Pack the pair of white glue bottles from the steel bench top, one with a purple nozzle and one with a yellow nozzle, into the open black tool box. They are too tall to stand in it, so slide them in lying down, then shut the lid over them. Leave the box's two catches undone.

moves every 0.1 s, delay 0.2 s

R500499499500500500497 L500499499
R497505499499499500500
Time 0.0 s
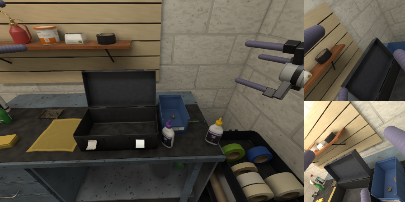C535 R581537355453507588588494547116e656589232 L415516346570507571564537433116e350577230

R492515498497497499492
R486527498495495498500
R480536499493493497493 L501499498
R477543499492491497500
R475546498492490497494
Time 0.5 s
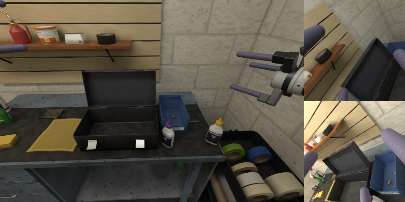C535 R575548355447515584584495554101e656589232 L416516346570507571564536432116e350577231

R475547498492490497500
R474547497493490498494
R474547497493489499500
R474546497494489499500
R474546498495489500500
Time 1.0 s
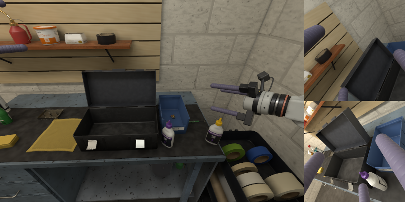C535 R560575354433528569572501570089e656588234 L416516346570507571564536432116e350577230

R475546498495489501500
R477542498496490502500
R480536497497491502500
R482533497498492503500 L500499498
R483530498499492503500
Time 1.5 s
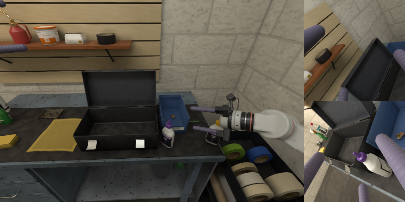C535 R548598354421532553558508581089e656583240 L416516346570507571564536432116e350577230

R484527498499493503500
R486524498500494504500
R488520498500495504500
R491514498500496503500
R496506498
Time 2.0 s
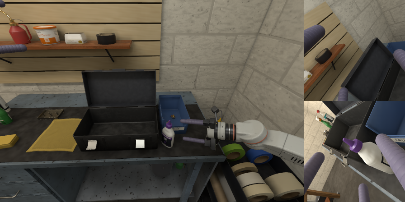C535 R539614353413527541546513588089e655577250 L415516346570507571564536433116e351577230

R499501498
hold
hold
hold
R501499500
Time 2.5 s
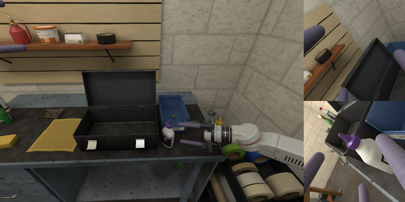C535 R537617353412526539543514589089e654577254 L415516346570507571564536432116e350577230

R501498499
R501498498
hold
R501499498
hold
hold
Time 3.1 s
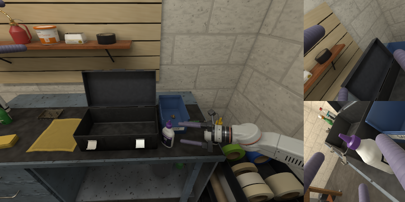C535 R537616353412526539543514589089e654577254 L415516346570507571564536432116e350577230

R497503500
R492510503e497502513
R489513504e496505516
R488512505500499500500e496507517
R488511504e496508516
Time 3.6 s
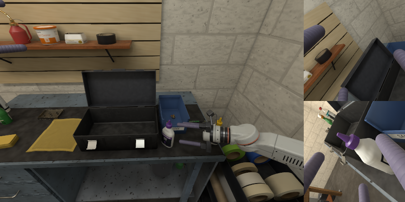C535 R535618354411526539543514589089e653577256 L415516346570507571564536432116e350577231

R488512504e494510516
R488511505e494510514
R485510506e493510517
R481510508e491511521
R479509508e490513521
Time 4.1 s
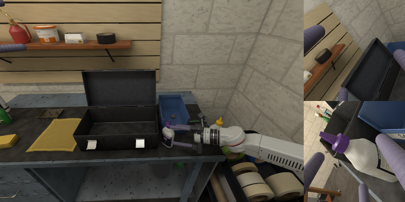C535 R528626357411526538542514590089e650584266 L416516346570507571564536432116e350577230

R482507506e491513517
R489504504501500500500
R496501501
hold
hold
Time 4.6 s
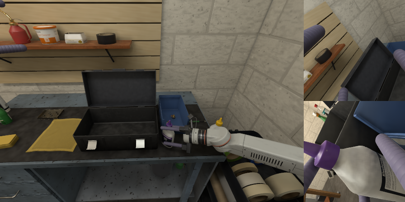C535 R519631361411526538542513590089e646588274 L416516346570507571564536432116e351577230

R501499499500500500470
hold
hold
hold
hold
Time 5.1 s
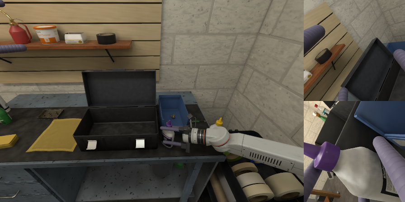C535 R519630361411526538542513590063e646588274 L415516346570507571564536432116e351577230

hold
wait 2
R500499498500500500494
hold
hold
R501499499
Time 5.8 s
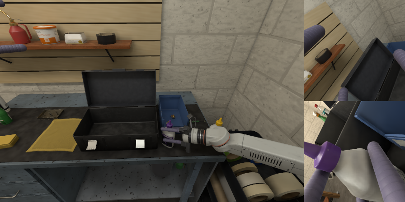C535 R518630361411526538542513590059e646588274 L415516346570507571564536432116e351577230

hold
hold
R501491498500500497500
R502482498500500495500e500479502
R502480498501499493500e501477502
R501484497501499493500
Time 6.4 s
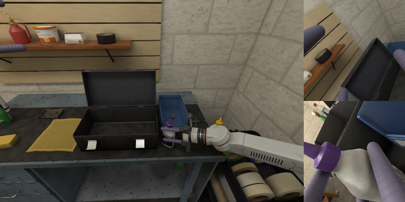C535 R519628361412528538542512590058e646586274 L416516346570507571564536432116e350577230

R500486498501499493500
R500486499501499493500e496478504
R499486499502499492500e496477504
R497486498502499490500e492471507
R497485499501499489500e490469508
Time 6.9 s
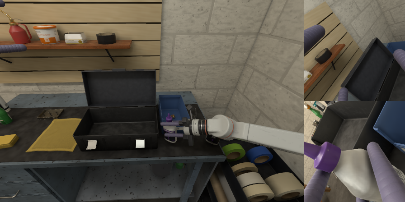C535 R519620360416540537542503591058e645571275 L415516346570507571564536432116e351577230

R496486499501499488500e487469509
R493484501502498486500e484465511
R491484502503498484500e476457514
R489485503503498483500
R487486503503498482500
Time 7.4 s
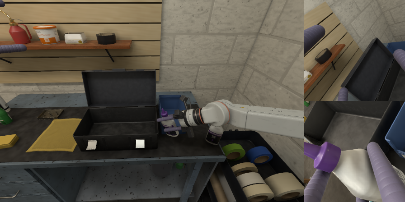C535 R515612361428559536538490592058e637551280 L416516346570507571564536432116e350577230

R486487505503498482500
R484489506503497483500
R483492506503497483500
R482494507503497483500
R482496508503497483500
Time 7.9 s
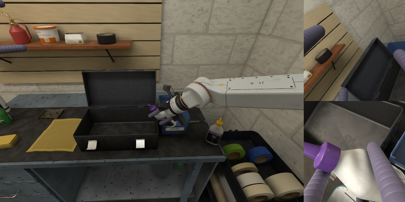C535 R508607364447577536529476593058e622533286 L415516346570507571564536433116e351577230

R481498509503497484500
R480501510503498484500
R479504511503497483500
R478507512503497483500
R478513514503497483500e437496512
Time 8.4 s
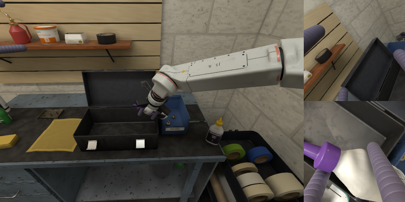C535 R495607371475589538512464592058e589518295 L416516346570507571564536433116e351577230

R478520515503497483500e435503512
R480525514503497485500e442511513
R485530511502497489500e453516512
R492529507502498493500e467516511
R498523503e481513509
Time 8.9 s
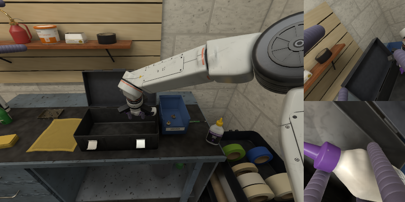C535 R484620379500591540495460591058e558520301 L416516346570507571564536432116e352577230

R501513501501500499500e490509506
R502505499
hold
hold
hold
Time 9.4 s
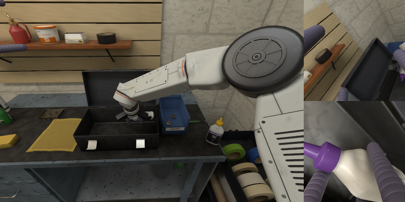C535 R482628380502591542493459591058e553523304 L416516346570507571564536432116e351577230

R501507499
R501518499
R501528498
R501531498
R501529499
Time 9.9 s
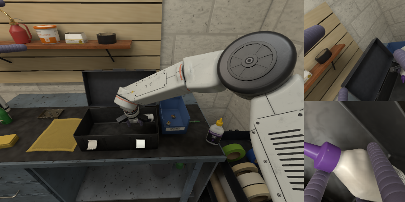C535 R482634380502591541493459591058e552525305 L416516346570507571564536432116e351577230

R501522499
R502515498
R502511498501500500540
R501505499
R501500499e494502500
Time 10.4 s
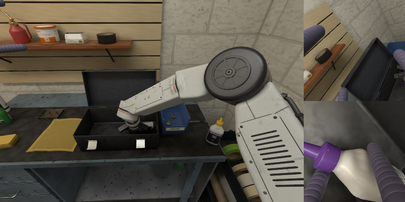C535 R482648380502591542493458591058e549533309 L416516346570507571564536432116e351577230

hold
hold
hold
hold
hold
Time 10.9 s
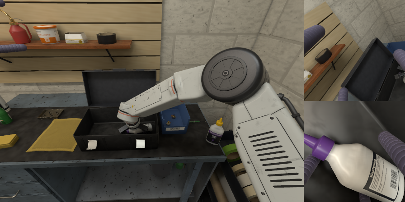C535 R482648380502591542493458591098e548532309 L416516346570507571564536432116e351577230

R501489496
R501477493
R505464490501502499500
R513457489502504498500
R523455490504507496500e505470477
R532457492505509495507e503470474
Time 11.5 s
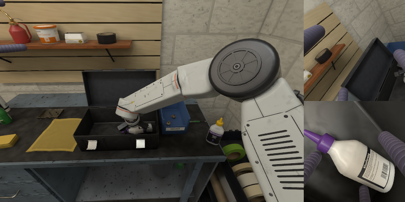C535 R484637377504590543494457590098e552523303 L416516346570507571564536432116e351577230

R539461493507511494500
R545466492507512494516
R549472491508511493500
R553477490508511493500
R555483489509511493500e499482474
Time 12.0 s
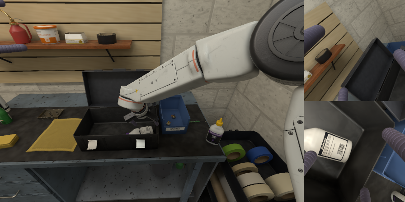C535 R503616373521583551506447584114e556507287 L416516346570507571564536432116e351577230

R556489489509511492500e495485476
R556494488509511492500e493489480
R557498488509511492500e492492484
R557502488509510492500e488495488
R556505488508510492500e485498493
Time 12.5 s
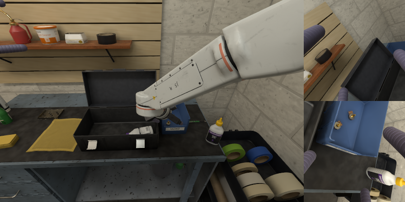C535 R533609367542570558513432572114e556499274 L416516346570507571564536432116e351577230

R555508488508510492500
R553511487509509491500
R549512487508508492500
R543511489507508493500e495511518
R534509492506506494500e500511519
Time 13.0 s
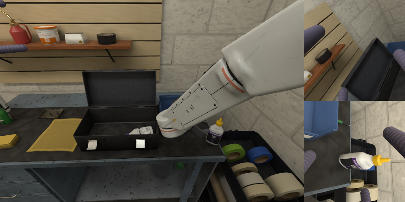C535 R562614360562552559513419557114e548499273 L416517346570507571564536432116e351577230

R523507494504504496500
R512504495
hold
hold
hold
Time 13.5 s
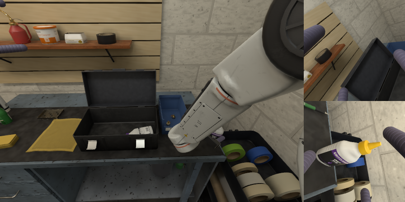C535 R575617357570543557512414550114e548502278 L416516346570507571564536432116e351577230

hold
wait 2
R501500499
hold
hold
R507508503
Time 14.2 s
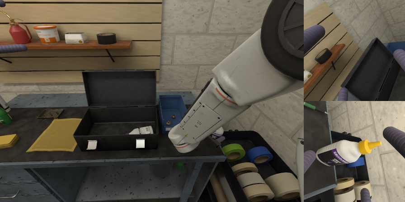C535 R575617357570543557512414550114e548503279 L416516346570507571564536432116e351577230

R513518508501500500500
R518526513
R522529517501499500500
R523524517
R521518514
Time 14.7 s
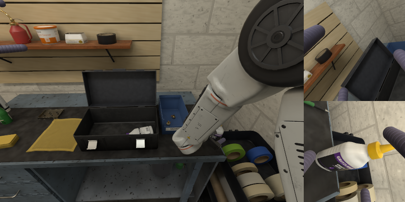C535 R581626362570542558512414549114e548508287 L416516346570507571564536432116e351577230

R517512511
R513508509
R508504505500500500500
hold
hold
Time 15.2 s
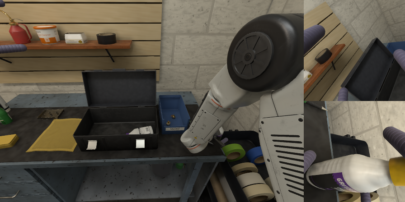C535 R590635369570542558511414549114e552516297 L416516346570507571564536433116e351577230

R500499498500500500463
hold
R501499499
hold
hold
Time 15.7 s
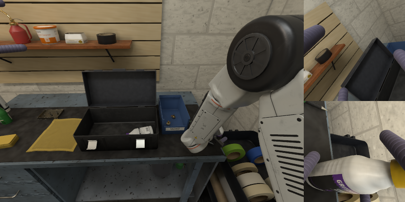C535 R591635369570542558511414549081e552516297 L416516346570507571564536432116e351577230

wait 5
R501498499
hold
hold
hold
R498489499500500501500
R495478499499500502500
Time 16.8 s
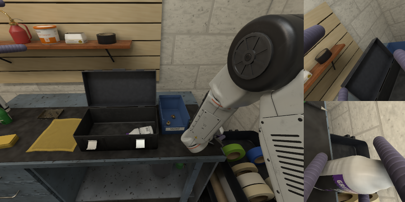C535 R591635369570542558511414549080e552516297 L416516346570507571564536432116e351577230

R487469498498500505500
R477464498498500508500
R467465499497500510500e514476469
R461469500496500512500e515481474
R456473501496500514500e519487480
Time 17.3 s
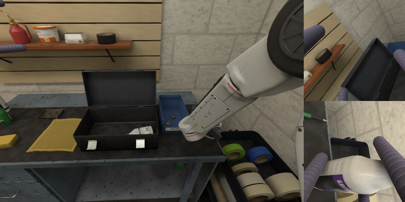C535 R582621369565550557519416552080e557506286 L416516346570507571564536432116e351577230

R453477502495500515500e520493487
R452481502495500515500
R450483502496500515500
R448486502496499515500
R447489503495499515500
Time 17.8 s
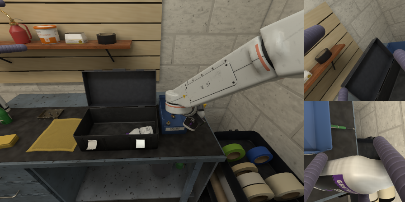C535 R556608370550570552540429558080e567499275 L416516346570507571564536432116e351577230

R447492504495500516500
R446494504495500516500e501510518
R446496504496500516500e497512519
R445498504496500516500e497514521
R445501504496499516500e495517524
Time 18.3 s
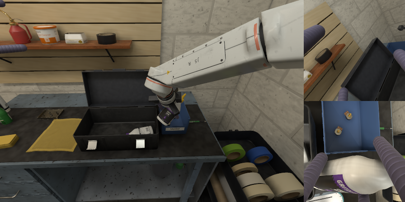C535 R526603373527585545557448564080e571502281 L416516346570507571564536432116e351577230

R446502505496499515500e493518525
R446504505496500515500e491520526
R446506505496500515500e489522525
R446509505496500515500e487524525
R446511505496500515500e486526525
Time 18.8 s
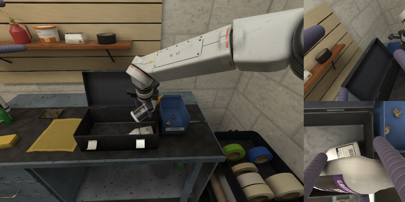C535 R496604376502593538569471567080e568510292 L416516346570507571564536432116e351577230

R447513505496499515500e485527525
R448515505497500515500
R450517506497500514500
R452521505497500513500
R458524505497500512500
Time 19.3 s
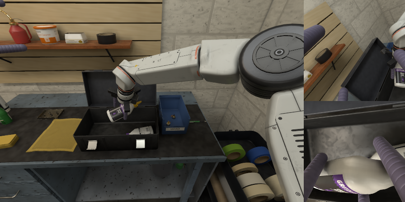C535 R463612380475592530573497568080e558527307 L416516346570507571564536432116e351577230

R466524504498500510500
R477521501499500507500
R488517500499500504500
R496510499
R500502499500500501500
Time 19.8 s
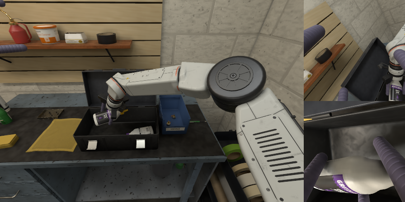C535 R447625382462588527572510568080e552540314 L416516346570507571564536432116e351577230

hold
hold
R502508498
R502519498500500501500e495508503
R502529498e494513505
R501533498
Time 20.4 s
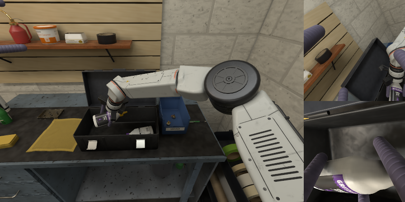C535 R447627382461588527572511568080e552542315 L416516346570507571564536432116e351577230

R501531498
R501524499
R502516499
R501511498500500500519
R501505498
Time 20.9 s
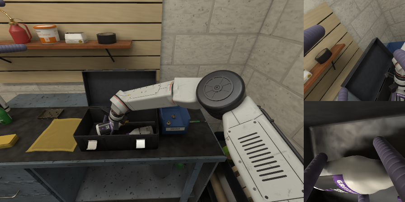C535 R447645382461588527572511568080e549550317 L416516346570507571564536432116e351577230

hold
hold
hold
hold
hold
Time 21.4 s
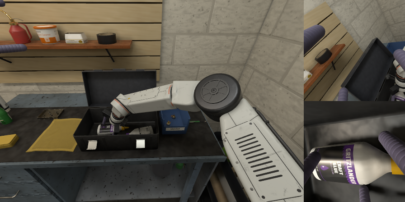C535 R447647382461588527572511568099e549550318 L416516346570507571564536432116e351577230

hold
hold
hold
hold
hold
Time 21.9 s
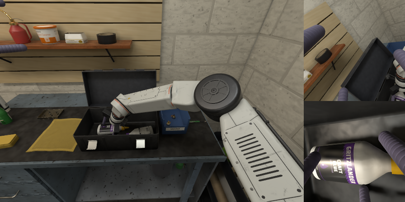C535 R447647382461588527572512568099e549551318 L416516346570507571564536432116e351577230

hold
hold
R504489496 L506504506499500503500
R509478494 L511510513498499507496
R519468495501501500500 L517515521497499511500
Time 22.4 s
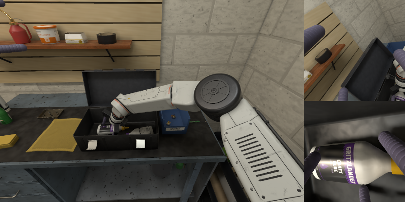C535 R447647382461588526572512568099e550549318 L416517346570508571564537432116e351576231

R529465495501501499500 L520519526496499514494
R538467495501501498500e525471488 L522523530496499516500
R545471495502502496507e527471486 L522525532496498517497
R548473494503502496500e530473485 L522525533496498517500
R550476493502502496516 L522524533496498517497
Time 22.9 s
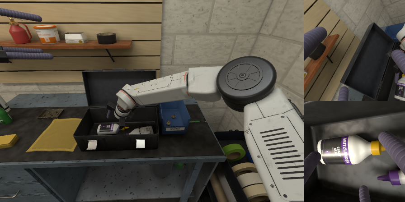C535 R459632380462588529573509567099e560537313 L424526359566526570556545431110e353566239

R551478492502503495500 L522525533496498517500
R551479490503503495500 L522524533496497517497
R551479489503503495500 L522524533497497517500
R552480489503503494500e526480474 L522524533497498517500
R552481488502503494500e525481473 L521524534497498517500
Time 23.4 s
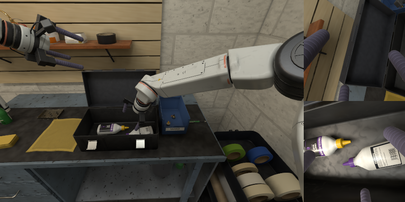C535 R488618375472589536577499564115e582520299 L437542380549554569540557428101e364546259

R552481487502503494500e527484472 L521524534497498517500
R552482487503503494500e527486471 L522524534498498518500
R552482486503503494500e527488470 L522523534498498518500
R552482486503503495500e526490469 L521522534498498517500
R552483486503503494500 L521522534499498517500
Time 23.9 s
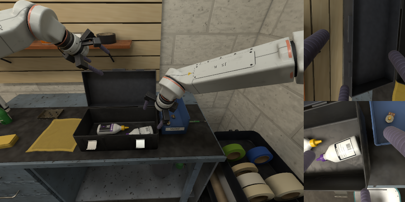C535 R516608368483589542580487559115e598510281 L449557400526570566522563425101e383531278

R552484485503503494500 L519521531499498516500
R552483484502504494500e530503469 L516518527499498514500
R552483484502504494500e539514474 L513512520500499510500
R551484484503503494500e545524477 L508507513501499507500
R551485484503503493500e545531479 L504503506
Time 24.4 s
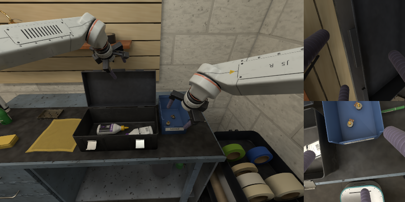C535 R543598360494587548581477553115e616511262 L458569417502577564505564423101e406527293

R550484484503504493500e542535480 L501501501500500501500
R544486486502504494500e535533482
R539488488502503495500e529534487 L498499498
R536489489502503495500e529540492
R538488488502504495500e527546494
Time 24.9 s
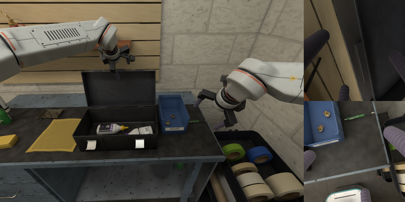C535 R567591353504585553581467548115e635526251 L460570420498577564502564423101e409527295

R540489488502504495500e524549494
R541488487502503494500e520549494
R542488486502503494500e515546493
R536489487501503495500e511538494
R527491490501503496500e506527497
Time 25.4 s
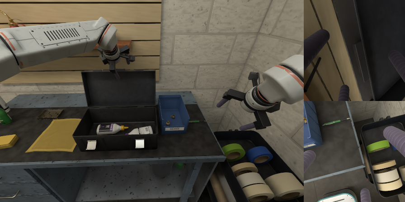C535 R591585345514581556580457542115e652559244 L460570420498577564502564423101e409527295

R516495494
R506498497
R501498499
R500499499
hold
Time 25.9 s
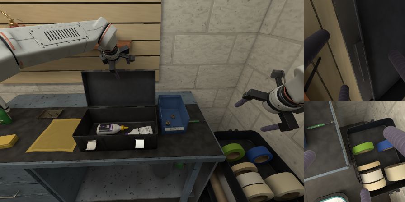C535 R601582342518580557579454539115e654568243 L460570420498577564502564423101e409527295

hold
hold
R498498498 L498498497
hold
hold
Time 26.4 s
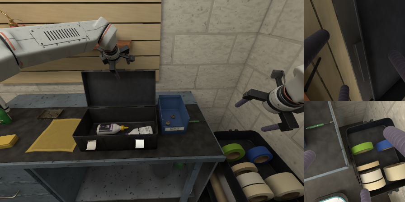C535 R601582342519580557579453539115e654568243 L460570420498577564502564423101e409527295

hold
hold
L498508505
L497516512
L497521516
L498521515501500500495
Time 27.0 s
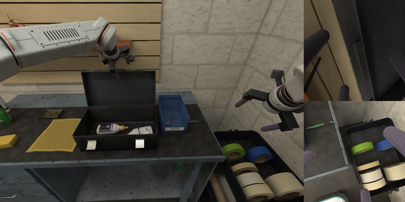C535 R601582342519580557579453539115e654568243 L459573422498577564502564423101e409529297

L498514506
R499499498 L499505494502500500488
L499496481
L499493470501500500506
L499494461501500500500
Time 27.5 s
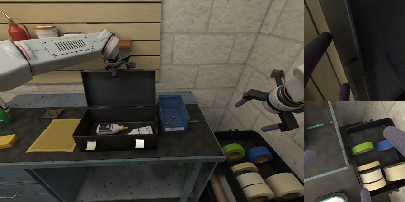C535 R601582342519580557579454539115e654568242 L459579425498575566502566425090e408531297

L500497456501500500512
L500500455501500500500
L500503455501500500506
L500506456501500500500
L501508456502500500507
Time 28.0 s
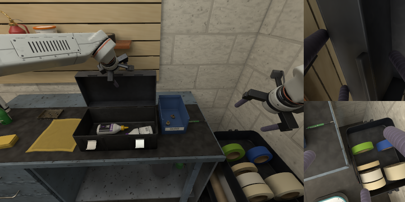C535 R601582342519580557579453539115e654568243 L460575407498572570502570428102e398524287

L501511456502500500500
L500511456502500500500
L500513458502500500500
L501517459502499500500
L501521462502499500500
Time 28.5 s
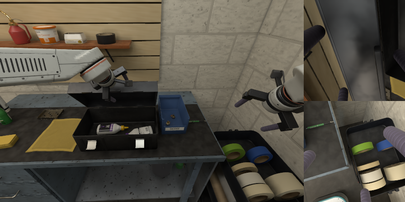C535 R601582342519580557579454539115e654568243 L460580381498568574502574432116e385522271

L500525466502500500500
L500531472
L500535478501500500500
L500535484502500500500
L500532489502500500500
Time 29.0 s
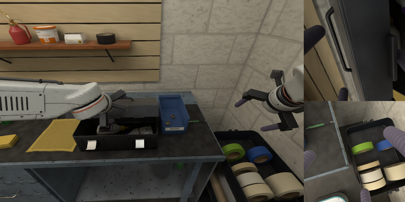C535 R601582343519580557579453539115e654568243 L461595363498564577502577436115e381525268

L499526492
L499520495501500500500
L500515497
L500512498501500500500
L499512497
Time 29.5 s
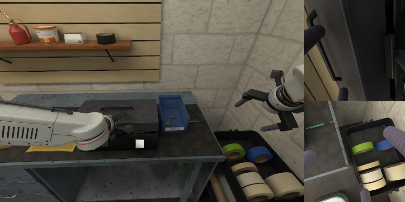C535 R601582343519580557579453539115e654568243 L461611359498562579502579438115e382528274

L499512498
L498515498499500500500
L498517499
L498515500
hold
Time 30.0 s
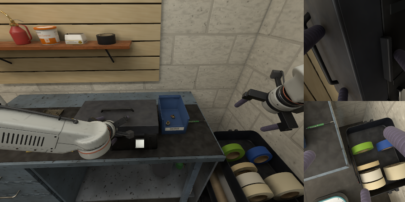C535 R601582343519580557579453539115e654568244 L461615359497559581502581441116e383529278

hold
L498508498
L498501497
L498495492
L499489486
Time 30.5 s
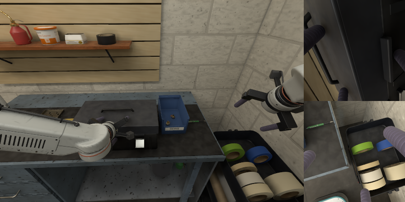C535 R601582343519580557579453539115e654567244 L461615359497558582502582442116e383529278

L500479483
L500473483
L500465485
L500458486e491493475
L499455489e491496477
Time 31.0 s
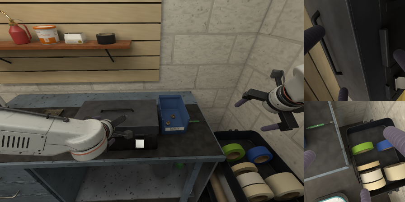C535 R601582342519580557579453539115e654568243 L461605351497561579502579439115e380524266

L499455492e490502483
L499458494e491506490
L499464495e492507496
L499473497e496504499
L499481498
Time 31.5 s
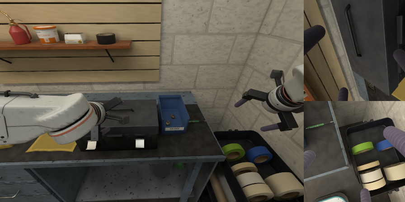C535 R601582343519580557579453539115e654567243 L462581347498561579502579439115e374526257

L500490498
hold
hold
hold
hold
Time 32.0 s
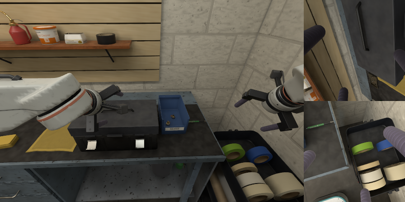C535 R601582343519580557579453539115e654568243 L462574346497561579502579439115e374526256

hold
L499500499
hold
hold
hold
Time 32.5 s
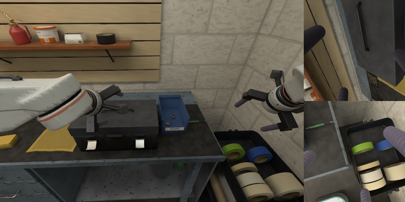C535 R601582343519580557579453539115e654568243 L462575346497561579502579439115e374526256

hold
hold
hold
hold
hold
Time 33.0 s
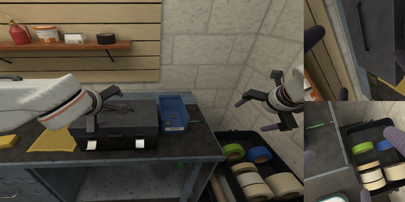C535 R601582343519580557579453539115e654568243 L462575346497561579502579439115e374526256

done
